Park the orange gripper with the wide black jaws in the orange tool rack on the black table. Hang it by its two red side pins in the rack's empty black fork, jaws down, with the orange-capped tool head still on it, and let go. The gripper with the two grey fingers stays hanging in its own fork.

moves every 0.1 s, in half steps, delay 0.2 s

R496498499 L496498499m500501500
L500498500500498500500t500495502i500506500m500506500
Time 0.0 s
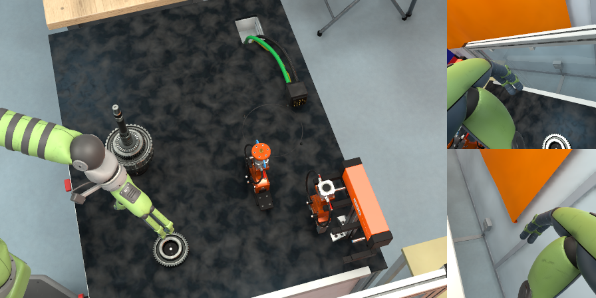C563 R439853267500600500587500450118t515472641i523610644m506610644e325773257 L444829372500600500413500549118t515527641i523390644m506390644e331766407

L503500502498494499500t500489502i500512500m500512500
R498498499 L512502507498486496500t500489501i500512500m500512500
L520506513498476493500t500492503i500510500m500510500
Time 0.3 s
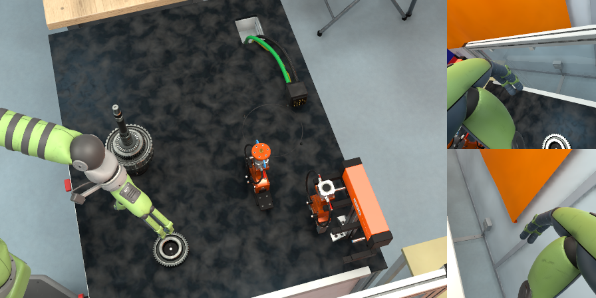C563 R439853267500600500587500450118t515472641i523610644m506610644e325773257 L444829372500600500413500549118t515526641i523392644m506392644e331766407

L530510520494468491500t500497502i500505500m500505500
L537514525493460490500t500495499i500503500m500503500
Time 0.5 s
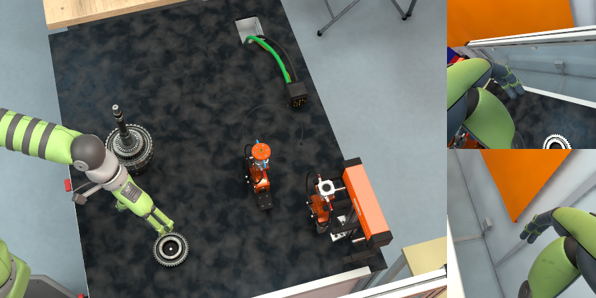C563 R439853267500600500587500450118t515472641i523610644m506610644e325773257 L445829372500600499412501547101t515517643i523401644m506401644e331766406

L540518530490456487500t500492502i500504500m500502500
L542520531488456486500t500498498i500501500m500501500
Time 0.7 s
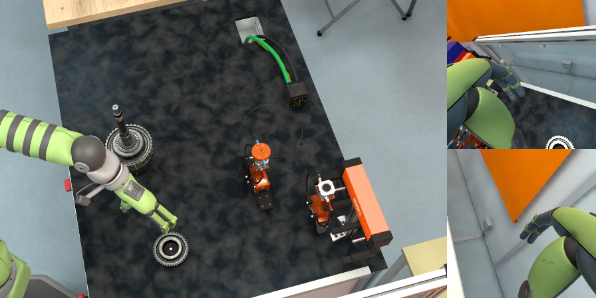C563 R439853267500600500587500450118t515472641i523610644m506610644e325773257 L448830373503600498408503539095t515516645i523406644m506406644e331765405

L542520534485456484500t500498502i500503500m500502500
L543520536483458483500t500501497i500499500m500499500
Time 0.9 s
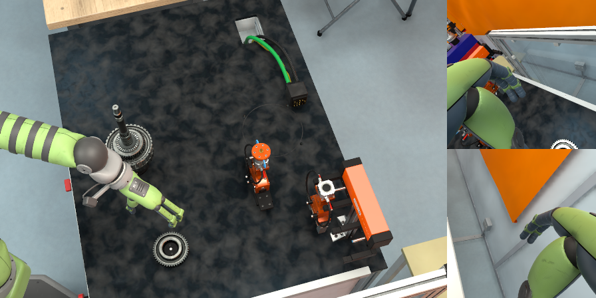C563 R439853267500600500587500450118t515472641i523610644m506610644e325773257 L451832376506600496404507527089t515511645i523407644m506407644e331765404

L542524541481458481500t500500497m500499500
L541526543479460482500i500498500m500499500
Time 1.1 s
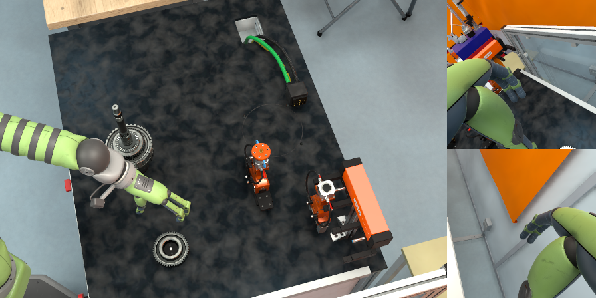C563 R439853267500600500587500450118t515472641i523610644m506610644e325773257 L456833378511599493402512514088t515511646i523408644m506407644e332764402

L540526547477462481500
L539526549475464479500
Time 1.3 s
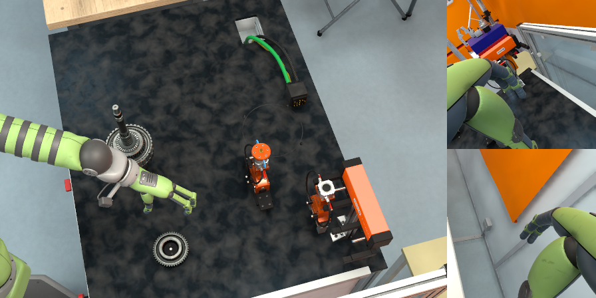C563 R439853267500600500587500450118t515472641i523610644m506610644e325773257 L460835381517598490401517502090t515512644i523408644m506407644e333764400

L538526553474464478500
L537530557471466479500
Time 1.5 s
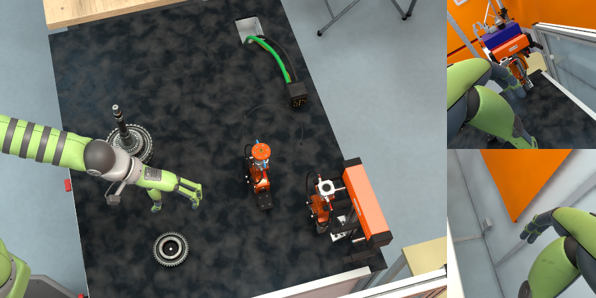C563 R439853267500600500587500450118t515472641i523610644m506610644e325773257 L464838385523596485403521489089t515511643i523407644m506407644e335763399

L538530560469466477500
L537530565468468479500
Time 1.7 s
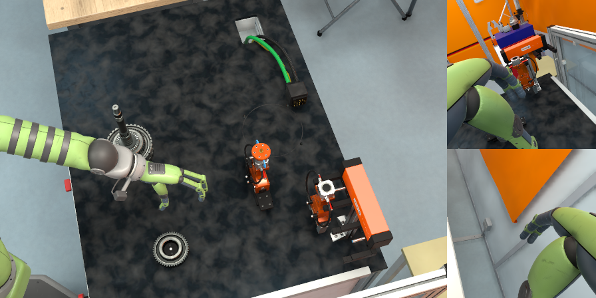C563 R439853267500600500587500450118t515472641i523610644m506610644e325773257 L468840389530593481406526478089t515511643i523407644m506407644e336763397

L537528567468468479500
L541526570468470479500
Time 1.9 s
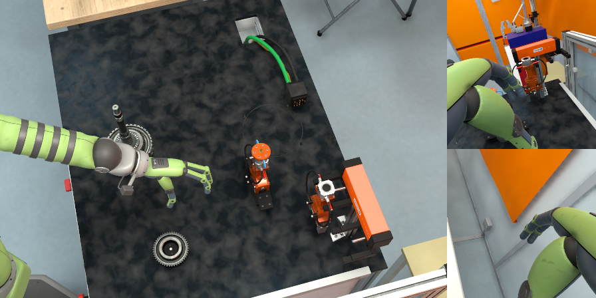C563 R439853267500600500587500450118t515472641i523610644m506610644e325773257 L472842393538589476410529466089t515511643i523407644m506407644e339763397

L539526571467470481500
L541526572469470482500
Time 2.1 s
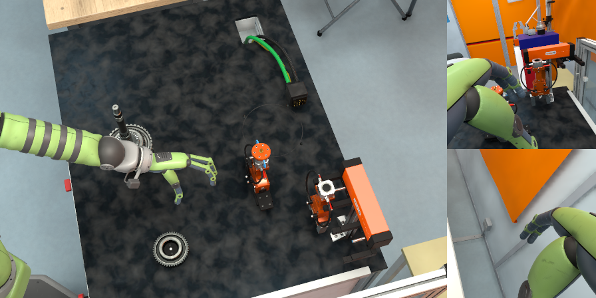C563 R439853267500600500587500450118t515472641i523610644m506610644e325773257 L475845399545585472416530456089t515511643i523407644m506407644e343763398

L541524575467472483500
L543524579466472485500
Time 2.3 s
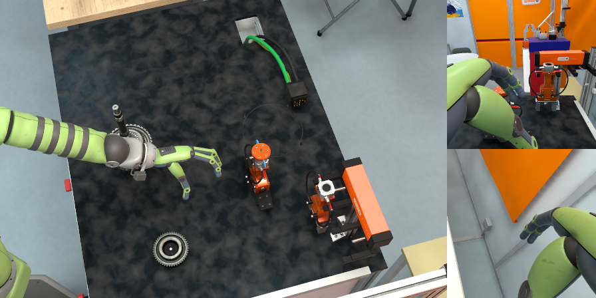C563 R439853267500600500587500450118t515472641i523610644m506610644e325773257 L479847404553579468422530446089t515511643i523407644m506407644e347765400

L547524582465470487500
L549524586465468487500
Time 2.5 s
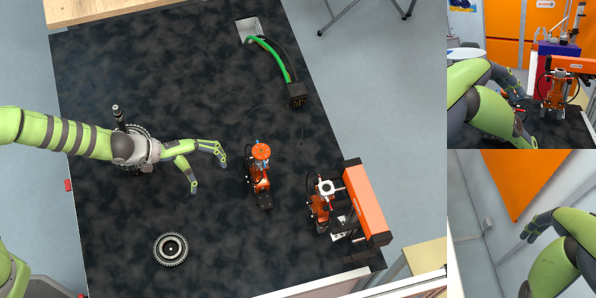C563 R439853267500600500587500450118t515472641i523610644m506610644e325773257 L483849410559573466428528437089t515511643i523407644m506407644e352766400

L552520588464468488500
L554520592464468491500
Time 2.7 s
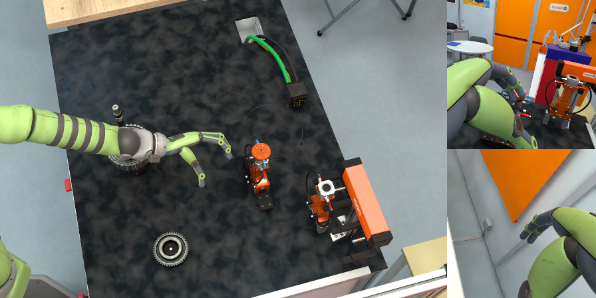C563 R439853267500600500587500450118t515472641i523610644m506610644e325773257 L488851417564567464434524428089t515511643i523407644m506407644e358768401

L553516589466470492500
L551514582469470495500
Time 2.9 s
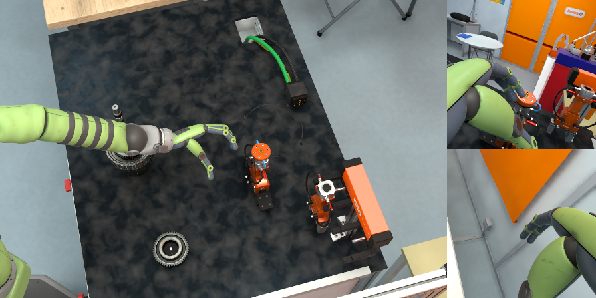C563 R439853267500600500587500450118t515472641i523610644m506610644e325773257 L493852424570561463442518420089t515511643i523407644m506407644e364770402

L542508568475476497500
R496498499 L529504549482482497500
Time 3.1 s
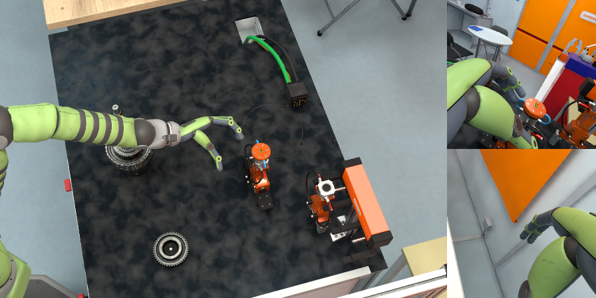C563 R439853267500600500587500450118t515472641i523610644m506610644e325773257 L498854432574556463450511414089t515511643i523407644m506407644e370773403

L516500529490488497500
L507498515496494499500
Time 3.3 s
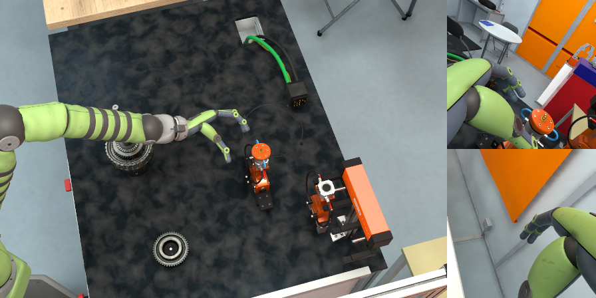C563 R439853267500600500587500450118t515472641i523610644m506610644e325773257 L502855438578552465456504410089t515511643i523407644m506407644e374775404

hold
hold
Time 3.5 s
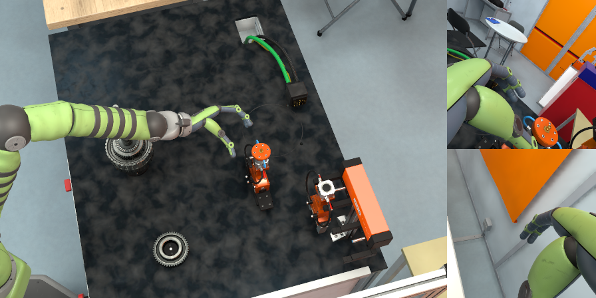C563 R439853267500600500587500450118t515472641i523610644m506610644e325773257 L504855441579550466460501408089t515511643i523407644m506407644e376777405

hold
hold
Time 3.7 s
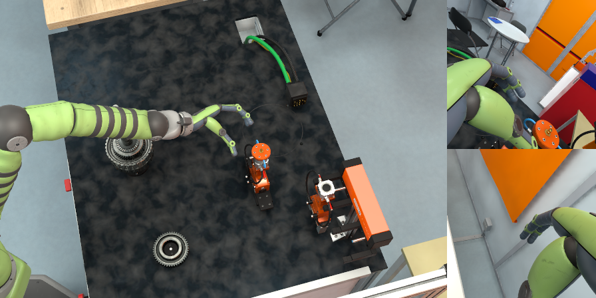C563 R439853267500600500587500450118t515472641i523610644m506610644e325773257 L505855442580550466461500408089t515511643i523407644m506407644e377777405

L497498498
L500500497
L505504494498502496500
L514512488494504491500
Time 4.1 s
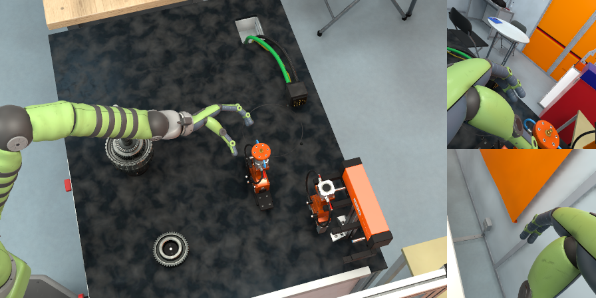C563 R439853267500600500587500450118t515472641i523610644m506610644e325773257 L505855442580550466461500408089t515511643i523407644m506407644e377777405

L527524480492506484500
L539534474491508478500
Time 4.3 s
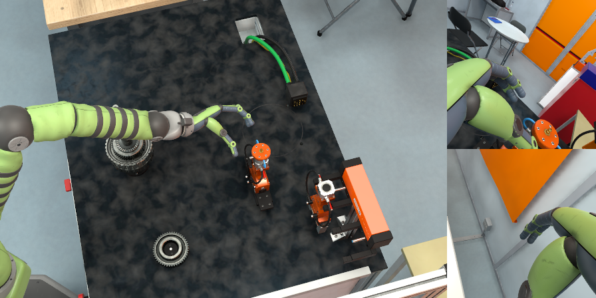C563 R439853267500600500587500450118t515472641i523610644m506610644e325773257 L505856442580549465460500408089t515511643i523407644m506407644e377777405

L542536474489508477500
L539532474491508481500
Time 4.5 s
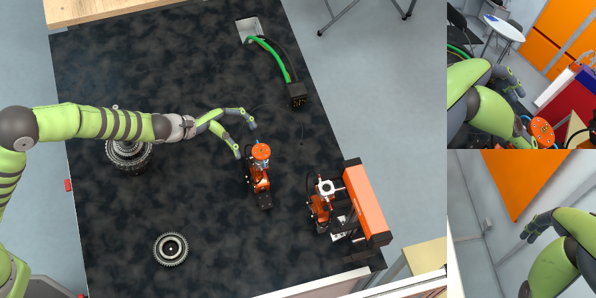C563 R439853267500600500587500450118t515472641i523610644m506610644e325773257 L508858440581545463459500409089t515511643i523407644m506407644e380779406

L535524476495504486500
L531520481498502493500
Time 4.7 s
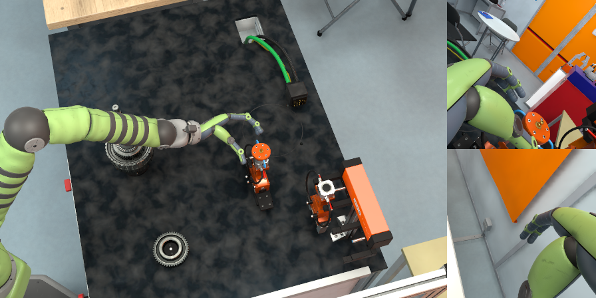C563 R439853267500600500587500450118t515472641i523610644m506610644e325773257 L512861437583538460456500410089t515511643i523407644m506407644e384782407

L529516481
L523512485
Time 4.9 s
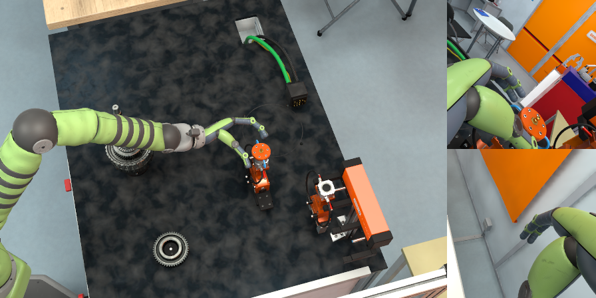C563 R439853267500600500587500450118t515472641i523610644m506610644e325773257 L515863436584535458455500411089t515511643i523407644m506407644e388785408

hold
L505502494
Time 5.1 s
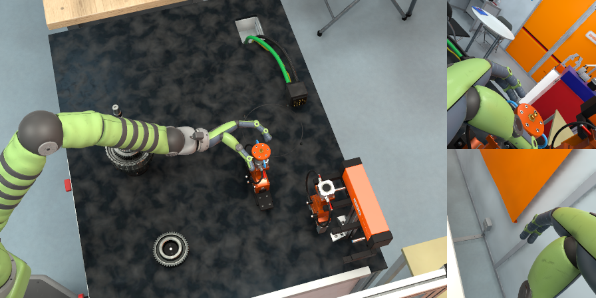C563 R439853267500600500587500450118t515472641i523610644m506610644e325773257 L518864434584534458455500411089t515511643i523407644m506407644e390787408

hold
hold
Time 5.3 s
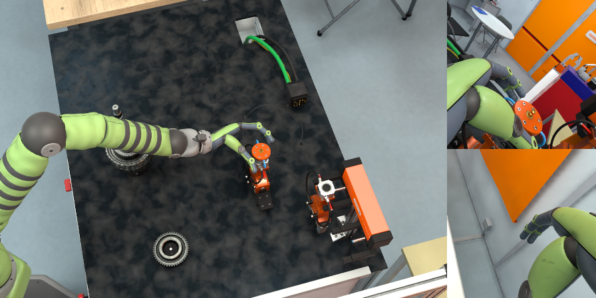C563 R439853267500600500587500450118t515472641i523610644m506610644e325773257 L519865433584534458455500411089t515511643i523407644m506407644e392788408

hold
hold
hold
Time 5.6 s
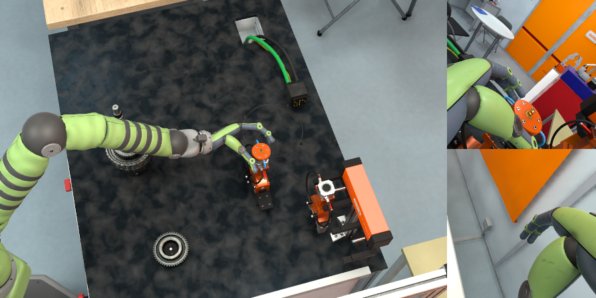C563 R439853267500600500587500450118t515472641i523610644m506610644e325773257 L519865433584534458455500411089t515511643i523407644m506407644e392789407

L496494499
hold
L496492499
L496494499
hold
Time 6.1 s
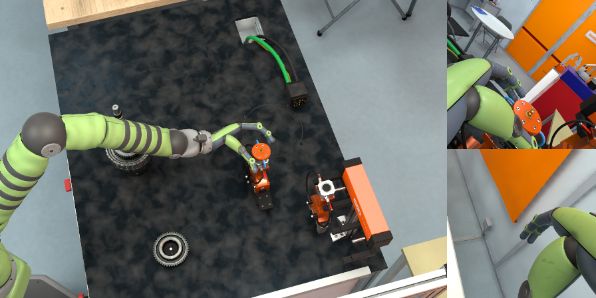C563 R439853267500600500587500450118t515472641i523610644m506610644e325773257 L519865433584534458455500411089t515511643i523407644m506407644e392788407

hold
Lt500498500i500502500m500502500
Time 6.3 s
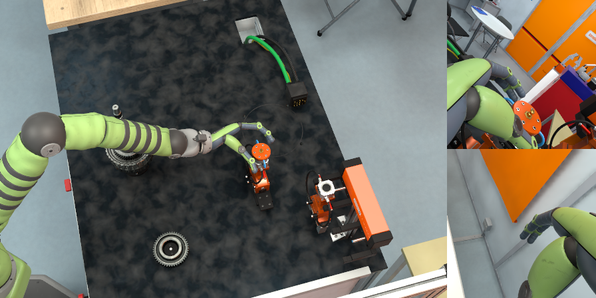C563 R439853267500600500587500450118t515472641i523610644m506610644e325773257 L519865433584534458455500411089t515511643i523407644m506407644e392788407

Lt500495501i500505500m500505500
Lm500505500
Lt500496501i500505500m500505500
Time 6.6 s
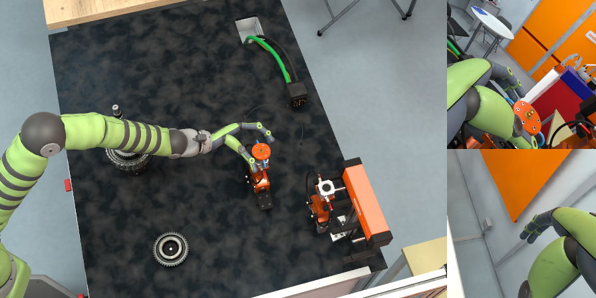C563 R439853267500600500587500450118t515472641i523610644m506610644e325773257 L519865433584534458455500411088t515511643i523407644m506407644e392788407

Lt500496501i500505500m500505500
Lt500496501i500505500m500505500
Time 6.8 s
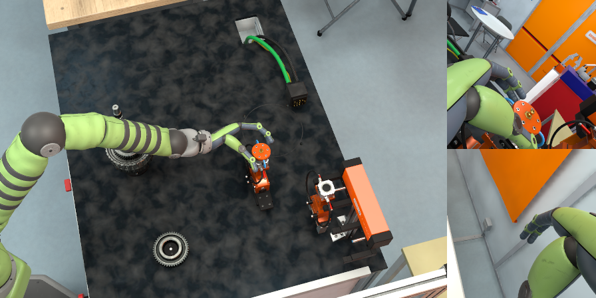C563 R439853267500600500587500450118t515472641i523610644m506610644e325773257 L519865433584534458455500411081t515507644i523411644m506411644e392788407

Lt500496501i500505500m500505500
Lt500501500i500505500m500505500
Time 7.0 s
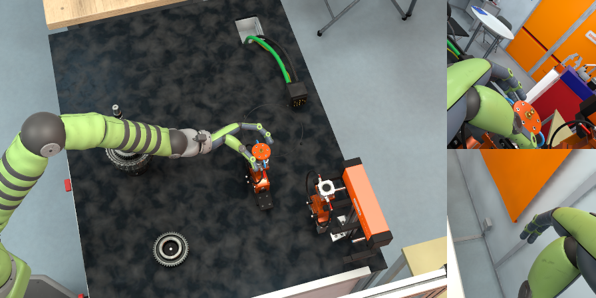C563 R439853267500600500587500450118t515472641i523610644m506610644e325773257 L519865433584534458455500411076t515505644i523414644m506414644e392788407

Li500505500m500505500
Li500505500m500505500
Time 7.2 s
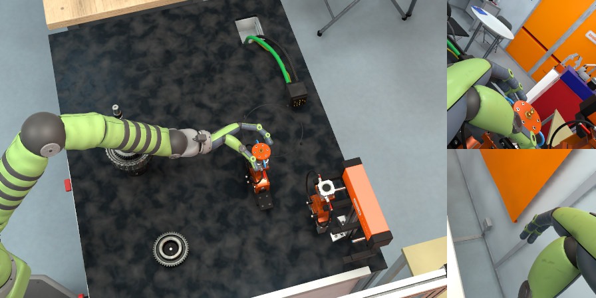C563 R439853267500600500587500450118t515472641i523610644m506610644e325773257 L519865433584534458455500411071t515503645i523417644m506417644e392788407

Lt500501499i500505500m500505500
Li500505500m500505500
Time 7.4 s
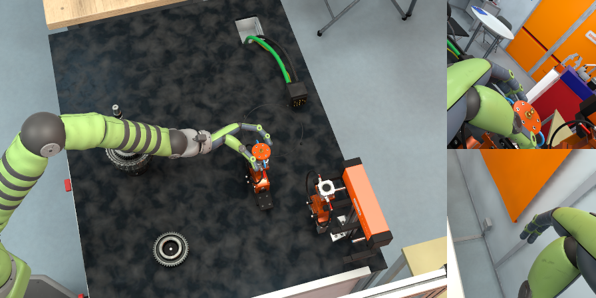C563 R439853267500600500587500450118t515472641i523610644m506610644e325773257 L519865433584534458455500411069t515505644i523421644m506420644e392788407

Li500505500m500505500
Li500500499m500505500
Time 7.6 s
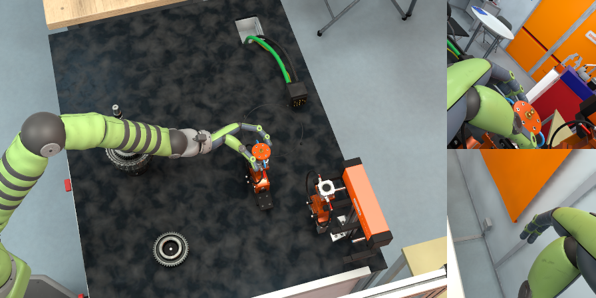C563 R439853267500600500587500450118t515472641i523610644m506610644e325773257 L519865433584534458455500411066t515505644i523424644m506424644e392788407

Li500499500m500505500
Lt500495501i500504499m500501499
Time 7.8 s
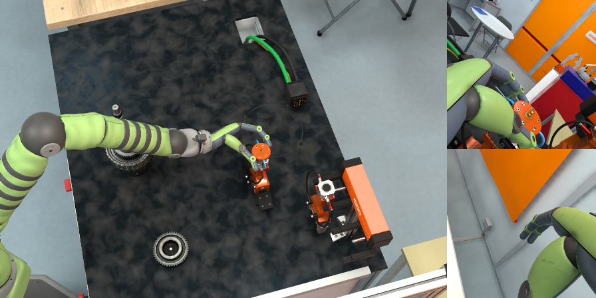C563 R439853267500600500587500450118t515472641i523610644m506610644e325773257 L519865433584534458455500411064t515505644i523426644m506427644e392788407

Lt500480504i499515497m500506498
Lt501465505i498523494m500511496
Lt501460503i497526492m500514495
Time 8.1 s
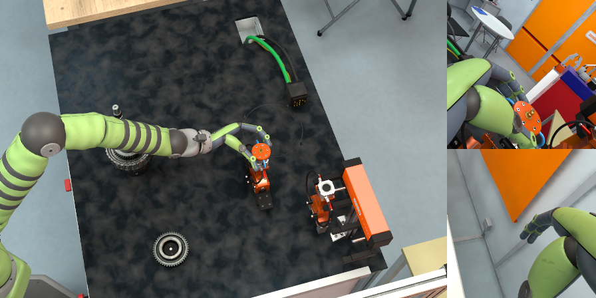C563 R439853267500600500587500450118t515472641i523610644m506610644e325773257 L519865433584534458455500411062t515504644i523425644m506429644e392788407

Lt502461502i497528491m500516495
Lt502464501
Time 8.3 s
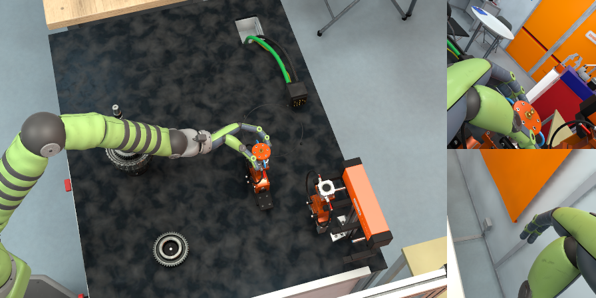C563 R439853267500600500587500450118t515472641i523610644m506610644e325773257 L519865433584534458455500411056t515499646i523427644m506429644e392788407

hold
hold
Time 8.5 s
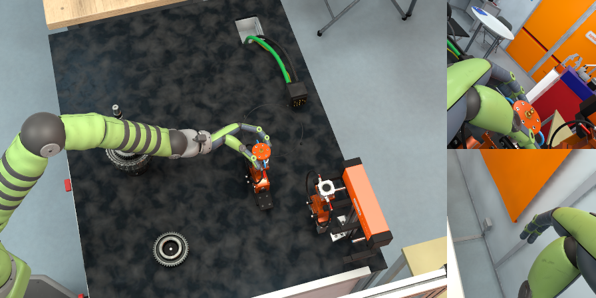C563 R439853267500600500587500450118t515472641i523610644m506610644e325773257 L519865433584534458455500411053t515495647i523427644m506429644e392788407

L497490500
L498478499
L498462496
L500444493
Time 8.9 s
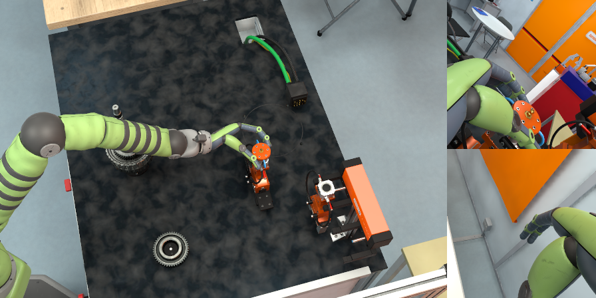C563 R439853267500600500587500450118t515472641i523610644m506610644e325773257 L519865433584535458455500410053t514496647i523427644m506429644e392788407

L504432478t506467501i497529490m500517494
L506430465
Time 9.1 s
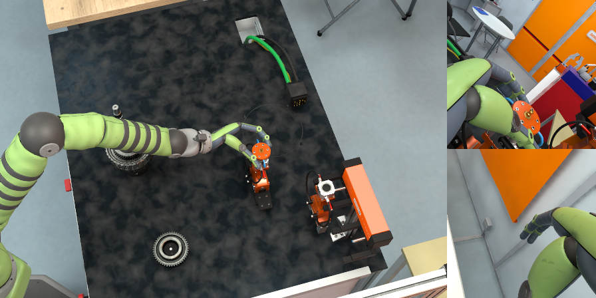C563 R439853267500600500587500450118t515472641i523610644m506610644e325773257 L519864433584535458455499410052t512495647i523427644m506429644e391787407

L513446445
L522460429t508467501
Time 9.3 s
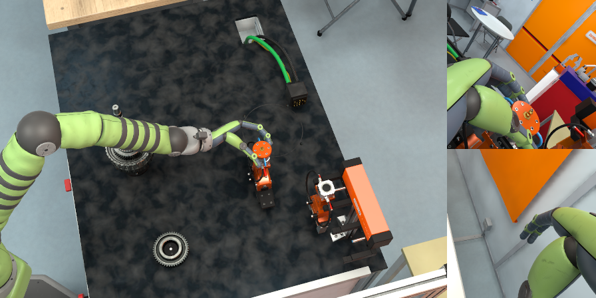C563 R439853267500600500587500450118t515472641i523610644m506610644e325773257 L520859432584535458455500411052t511495647i523427644m506428645e389786406

L529468410
L536472395
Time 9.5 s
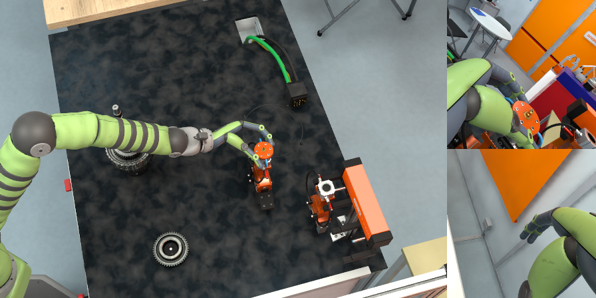C563 R439853267500600500587500450118t515472641i523610644m506610644e325773257 L521855429584535458455500411052t512495647i523427644m506429645e388784405

L540472383
L540470378
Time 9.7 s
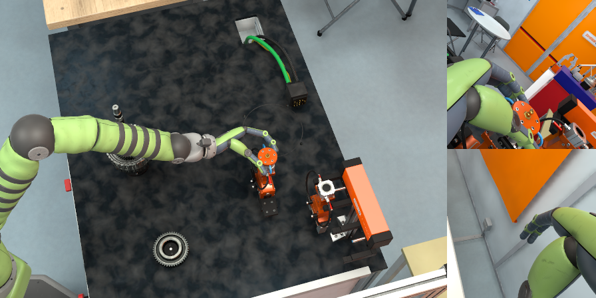C563 R439853267500600500587500450118t515472641i523610644m506610644e325773257 L523853422584534458455500411052t513495647i523427644m506429645e388783402

L541468376
L540470375
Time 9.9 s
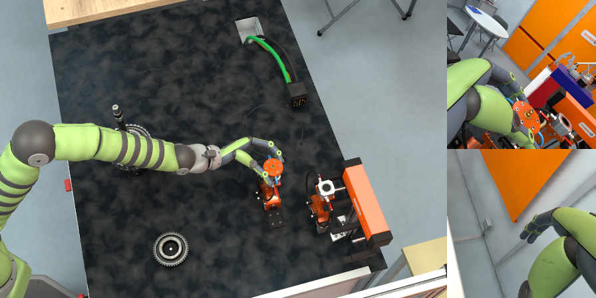C563 R439853267500600500587500450118t515472641i523610644m506610644e325773257 L527852412584534458455500411052t514495647i523427644m506429645e390782398

L541470374
L541470376
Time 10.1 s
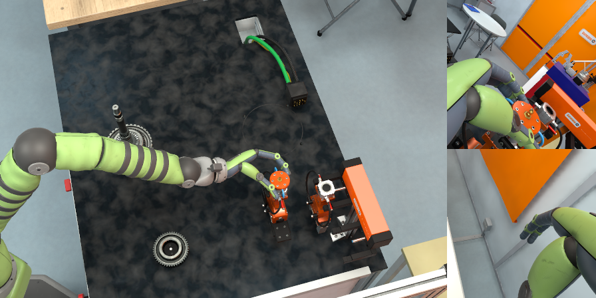C563 R439853267500600500587500450118t515472641i523610644m506610644e325773257 L531850402584534458455500411052t514495647i523427644m506429645e392782392

L540470378t507467501
L538470384
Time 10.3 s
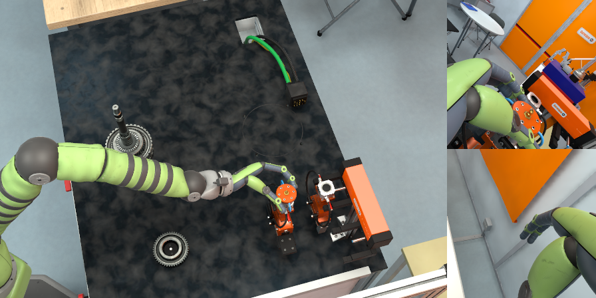C563 R439853267500600500587500450118t515472641i523610644m506610644e325773257 L535848392584534458455500411052t514495647i523427644m506429645e394782386

L537472396
L537476413
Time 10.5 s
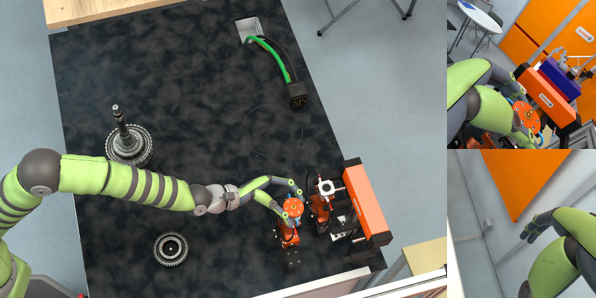C563 R439853267500600500587500450118t515472641i523610644m506610644e325773257 L539846382584534458455500411053t514495647i523427644m506429645e396783380

L541478431
L548480448t505467501m500515495
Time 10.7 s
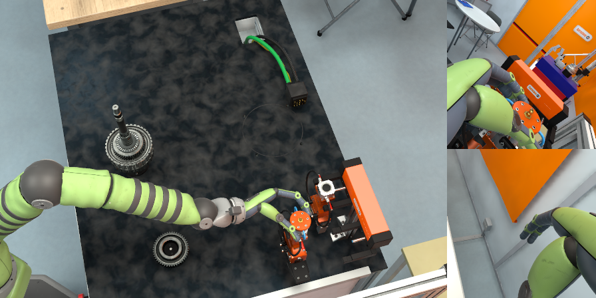C563 R439853267500600500587500450118t515472641i523610644m506610644e325773257 L542845373584534458455500411052t515496647i523427644m506430645e398784373

L554484468
L555486486
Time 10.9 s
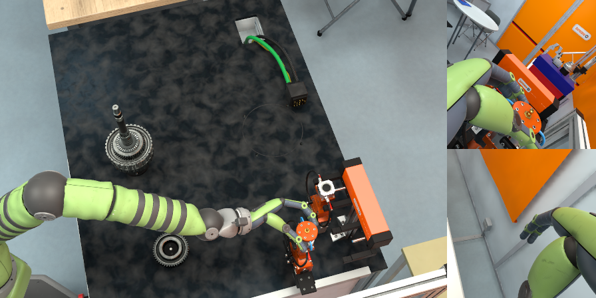C563 R439853267500600500587500450118t515472641i523610644m506610644e324773257 L546843366584534458455500411052t516496647i522427644m506430645e401786368

L547488500
L532488507
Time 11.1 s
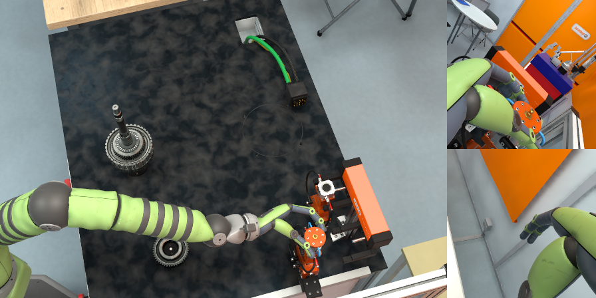C563 R439853267500600500587500450118t515472641i523610644m506610644e324773257 L551843363584535458455500411052t516495648i523427644m506430645e404789363

L516490505
hold
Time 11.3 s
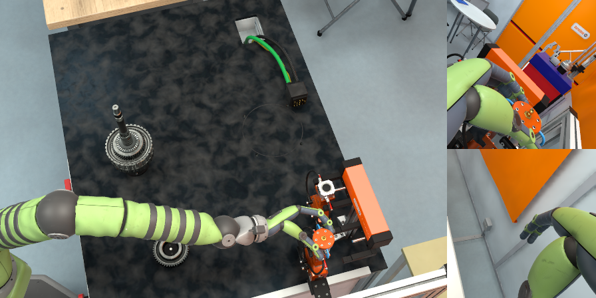C563 R439853267500600500587500450118t515472641i523610644m506610644e324773257 L556843363584535458455500411052t516495648i523427644m506430645e407793360

hold
hold
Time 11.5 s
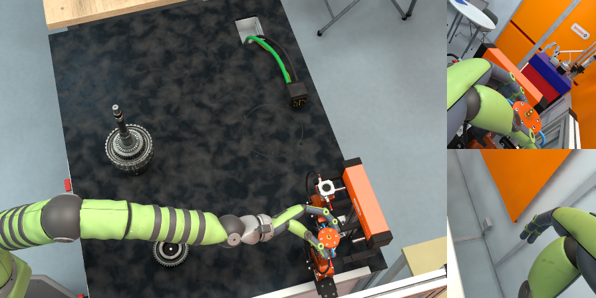C563 R439853267500600500587500450118t515472641i523610644m506610644e324773257 L558842363584534458455500411052t515495648i523427644m506429645e408795360

Lt505468501i498528491
hold
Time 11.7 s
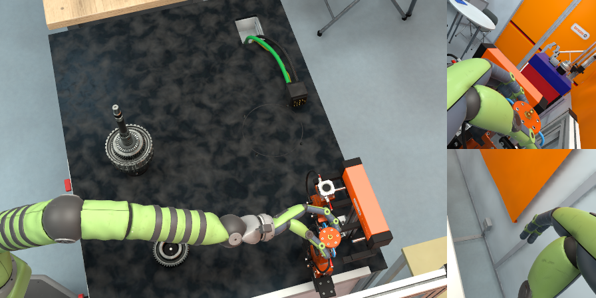C563 R439853267500600500587500450118t515472641i523610644m506610644e324773257 L558842363584534458455500411052t515495648i523427644m506429645e409795359

hold
L502492504500498500500
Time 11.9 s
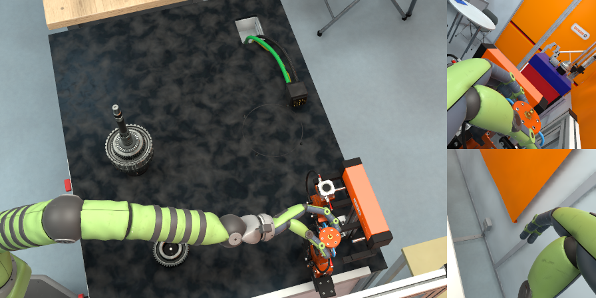C563 R439853267500600500587500450118t515472641i523610644m506610644e324773257 L558842363584534458455500411052t515495648i523427644m506429645e409795359

L512494507
L526494509500496500500
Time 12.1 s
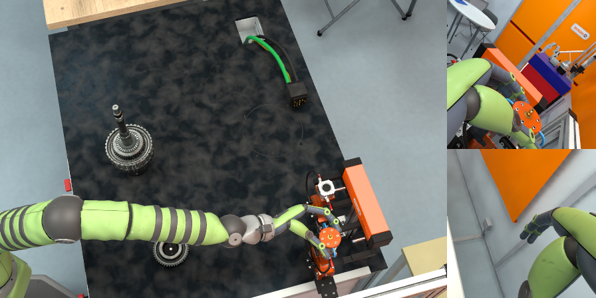C563 R439853267500600500587500450118t515472641i523610644m506610644e324773257 L558842363584534458455500411052t515495648i523427645m506429645e409795359

L537494510
L542494511
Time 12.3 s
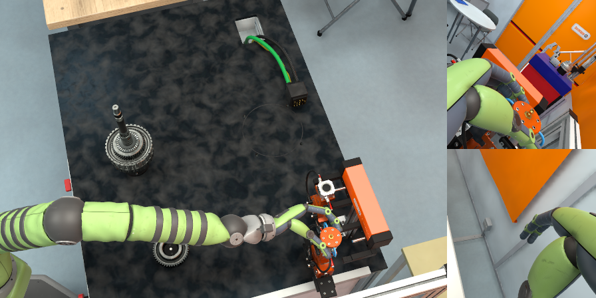C563 R439853267500600500587500450118t515472641i523610644m506610644e324773257 L559843364584534458455500410052t515495648i523427645m506429645e410796358

L542494511501498498500
L533494509
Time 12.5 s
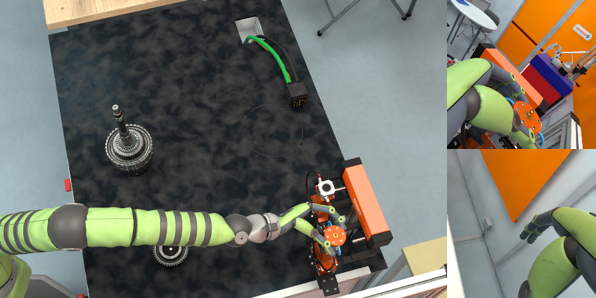C563 R439853267500600500587500450118t515472641i523610644m506610644e324773257 L563843365584535459456500410052t515495648i523427645m506429645e412800355

L525496503
L512500501
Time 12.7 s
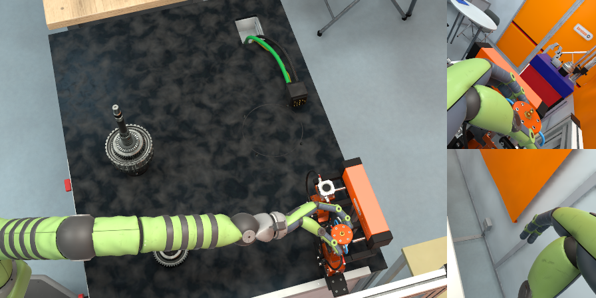C563 R439853267500600500587500450118t515472641i523610644m506610644e324773257 L567843366584535459457499410052t515495648i523427645m506429645e415806351

L502506501
L496508502t505469501
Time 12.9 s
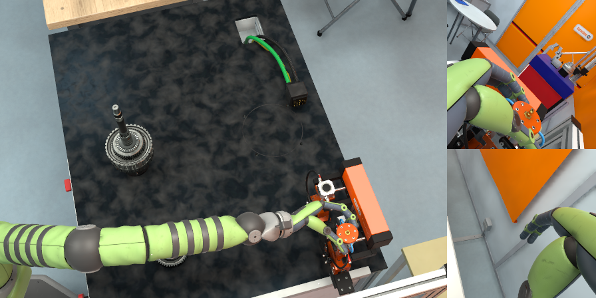C563 R439853267500600500587500450118t515472641i523610644m506610644e324773257 L570844366585535460457500410052t515495648i523427645m506429645e418812347

L493508502
L493504502
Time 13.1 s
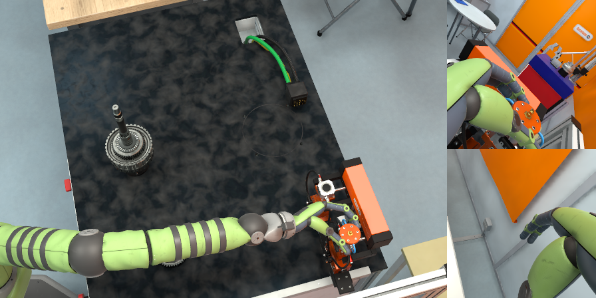C563 R439853267500600500587500450118t515472641i523610644m506610644e324773257 L571845366585535460457500410052t515495648i523427645m506429645e419815346

hold
hold
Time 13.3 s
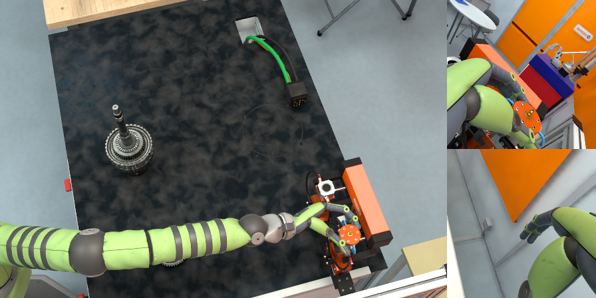C563 R439853267500600500587500450118t515472641i523610644m506610644e324773257 L571846366585534460457500410052t515496647i523427645m506429645e419815347

L492498501
hold
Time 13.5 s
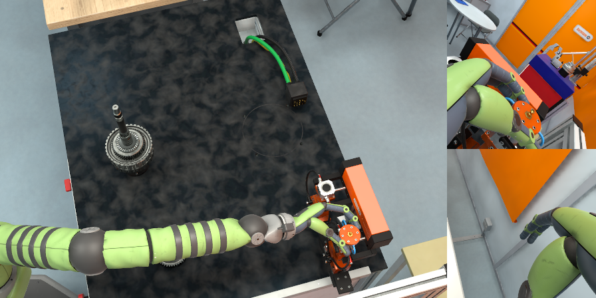C563 R439853267500600500587500450118t515472641i523610644m506610644e324773257 L571846366585534460457500410052t515496647i523427645m506429645e419814348

hold
hold
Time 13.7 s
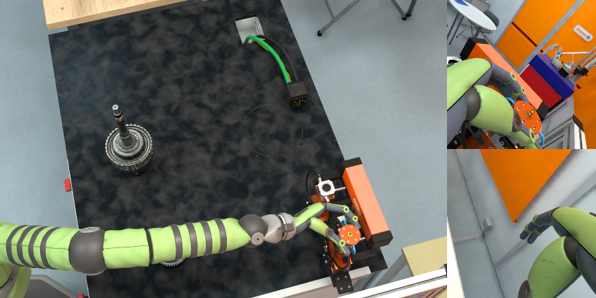C563 R439853267500600500587500450118t515472641i523610644m506610644e324773257 L571846366585534460457500410053t516496647i524427645m506429645e419814348

L494502501t502485502i498514497m499507498
Lt499500500i499500500m500501500
Lt500501502i500499500m500499500
Lt500501499i500499499m500498499
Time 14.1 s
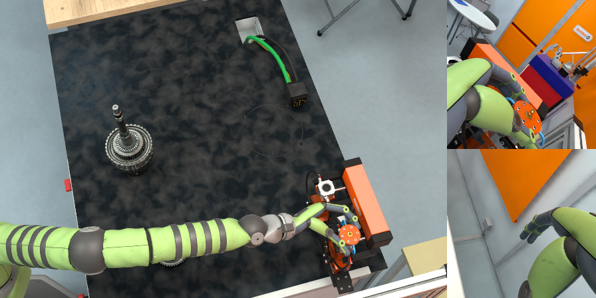C563 R439853267500600500587500450118t515472641i523610644m506610644e325773257 L571846366585534460457501410053t516496648i523426645m506429645e419814348

Lt500502498i500498499
Lt500504498i500497500m500497500
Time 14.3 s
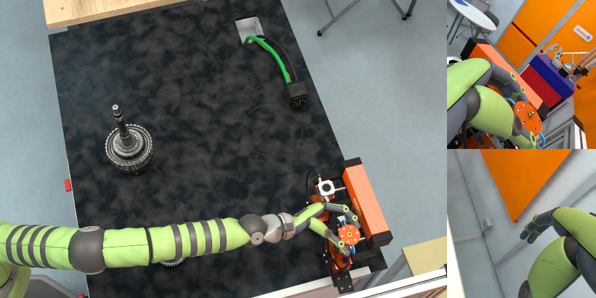C563 R439853267500600500587500450118t515472641i523610644m506610644e325773257 L571846367585534460457500410055t515497649i523426645m506428645e419814348

Lt500512499i500488500m500489500
Lt500520496i500483499m500485499
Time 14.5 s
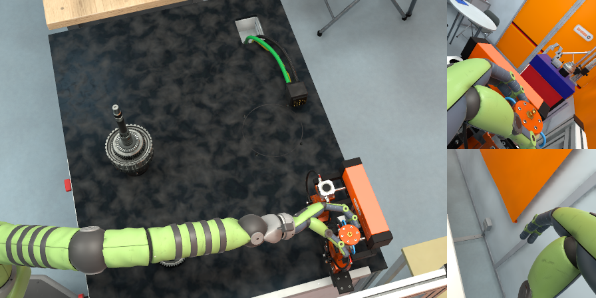C563 R439853267500600500587500450118t515472641i523610644m506610644e325773257 L571847366585534460457500410060t515500646i523424644m506427645e419814348

Lt500518496i500487499m500484499
Li500495499m500491499
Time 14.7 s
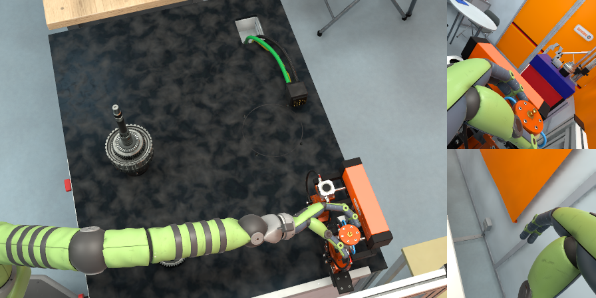C563 R439853267500600500587500450118t515472641i523610644m506610644e325773257 L571847367585534460457500410074t515507647i523417645m506420645e419815348

Lt500502499
Lt500498500
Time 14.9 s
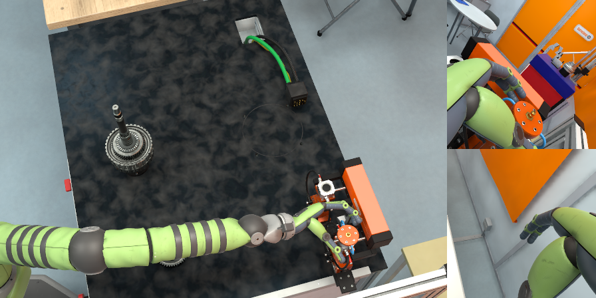C563 R439853267500600500587500450118t515472641i523610644m506610644e325773257 L571847366585534460457500410096t515519643i523408644m506410644e419815348

Lt500496500
hold
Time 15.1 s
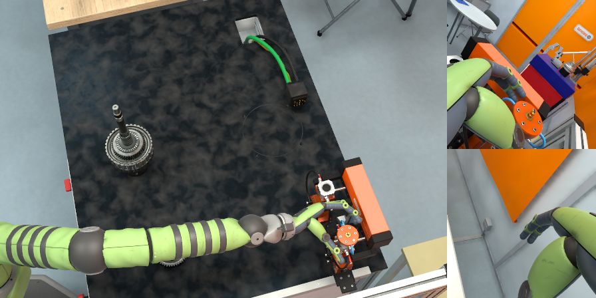C563 R439853267500600500587500450118t515472641i523610644m506610644e325773257 L571847366585534460457500410098t515521643i523408643m506408644e419815348

Lt500495502
Lt500494500
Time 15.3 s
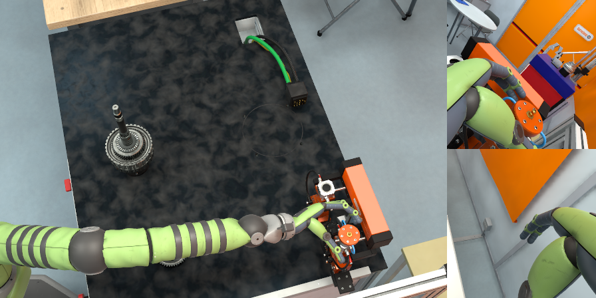C563 R439853267500600500587500450118t515472641i523610644m506610644e325773257 L571847366585534460457500410095t515518643i523408643m506408643e419815348

Lt500494499
hold
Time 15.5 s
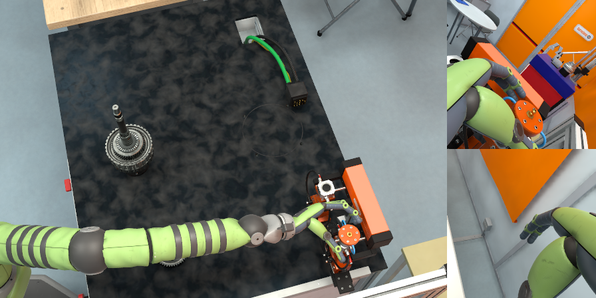C563 R439853267500600500587500450118t515472641i523610644m506610644e325773257 L571847366585534460457500410092t515515644i523408643m506408643e419815348

L491496506
L480494510
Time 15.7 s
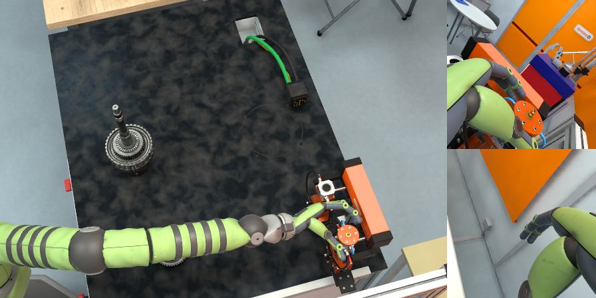C563 R439853267500600500587500450118t515472641i523610644m506610644e325773257 L571847366585534460457500410089t515512643i523408643m506408643e419815348

L467486518
L453478520
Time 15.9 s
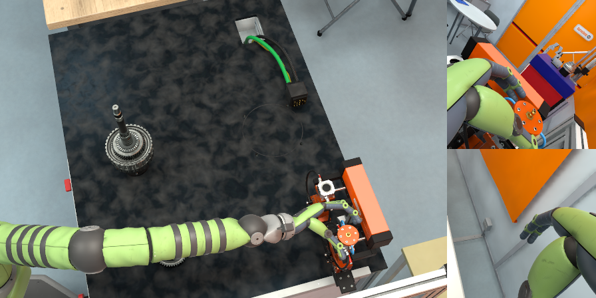C563 R439853267500600500587500450118t515472641i523610644m506610644e325773257 L571847367585535460457500410087t516510643i523408643m506408643e419814348

L442470522
L437466521
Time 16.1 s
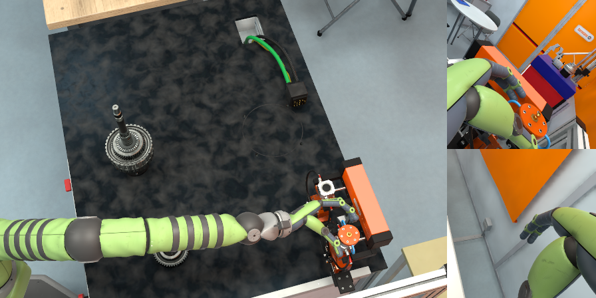C563 R439853267500600500587500450118t515472641i523610644m506610644e325773257 L568846369585534460458500409087t516509643i523408643m506408643e418809353

L432458525
L426450530
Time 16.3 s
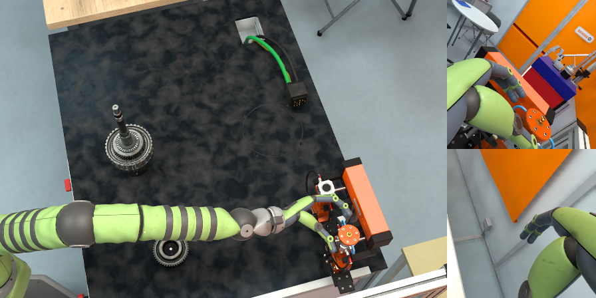C563 R439853267500600500587500450118t515472641i523610644m506610644e325773257 L564844371585534460458500409087t516509643i523408643m506408643e414803359

L421442533
L421440533
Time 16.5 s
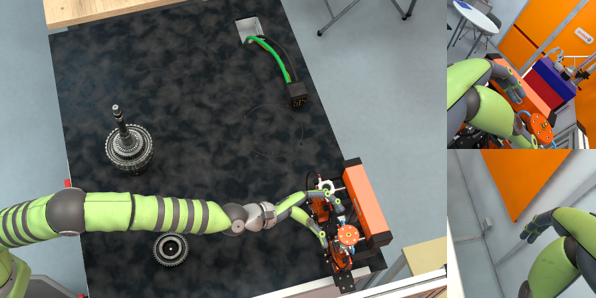C563 R439853267500600500587500450118t515472641i523610644m506610644e325773257 L558841373585534460458500409087t516509643i523408643m506408643e410796364

L430446531
L446458522
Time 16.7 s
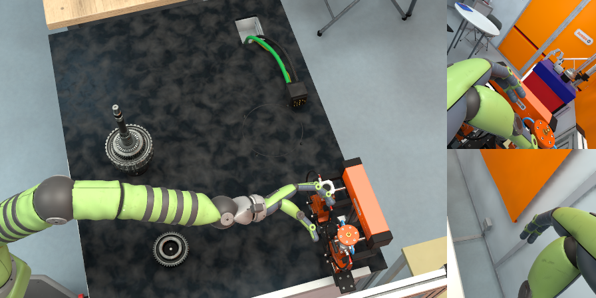C563 R439853267500600500587500450118t515472641i523610644m506610644e325773257 L552836376585534460458500409087t516509643i523408643m506408643e405790368

L464472515
hold
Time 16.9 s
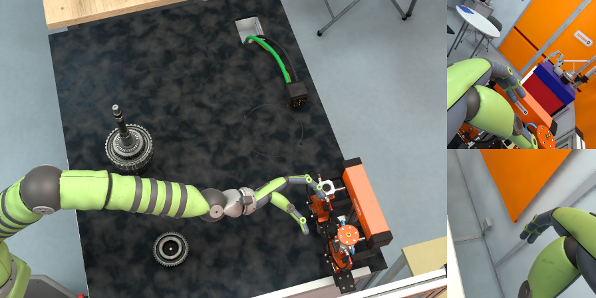C563 R439853267500600500587500450118t515472641i523610644m506610644e325773257 L546832378585534460457500409087t516509643i523408643m506408643e399784372

hold
hold
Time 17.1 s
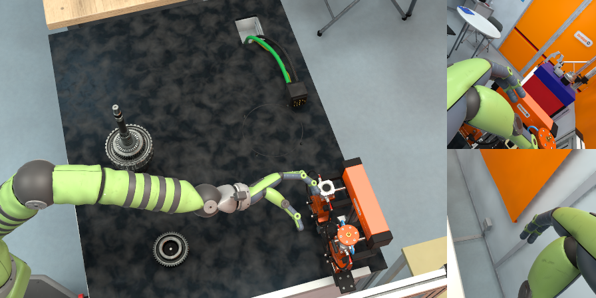C563 R439853267500600500587500450118t515472641i523610644m506610644e325773257 L544830379585534460457500410087t516509643i523408643m506408643e396781374

hold
hold
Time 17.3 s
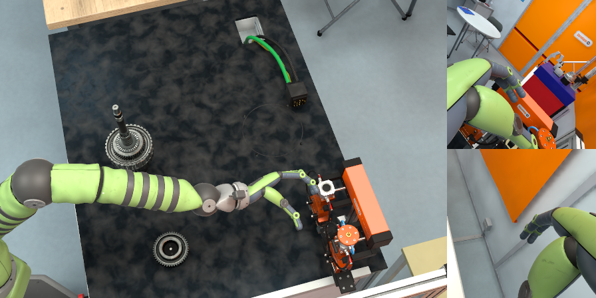C563 R439853267500600500587500450118t515472641i523610644m506610644e325773257 L543830380585534460457500410087t516509643i523408643m506408643e395781374

hold
hold
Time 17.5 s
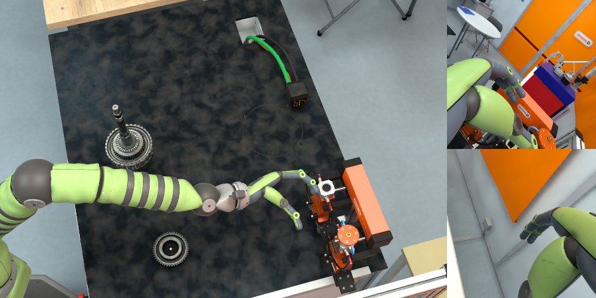C563 R439853267500600500587500450118t515472641i523610644m506610644e325773257 L543830380585534460457500410087t516509643i523408643m506408643e395781374

hold
hold
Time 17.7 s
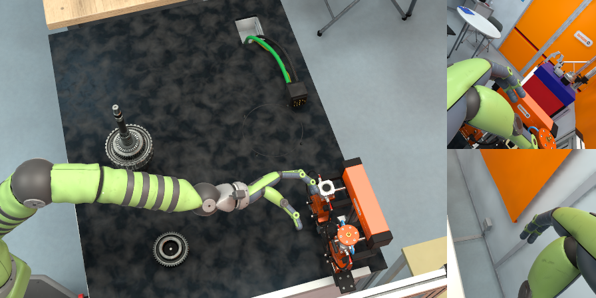C563 R439853267500600500587500450118t515472641i523610644m506610644e325773257 L543830380585534460457500410087t516509643i523408643m506408643e395781374

hold
hold
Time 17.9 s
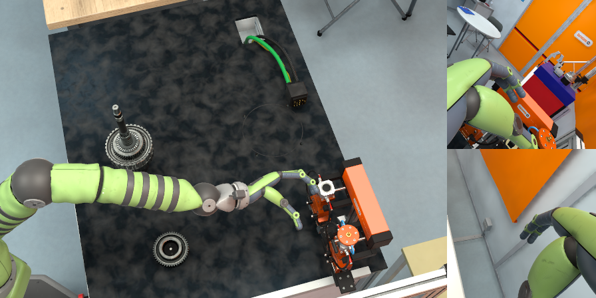C563 R439853267500600500587500450118t515472641i523610644m506610644e325773257 L543830380585534460457500410087t516509643i523408643m506408643e395781374

done
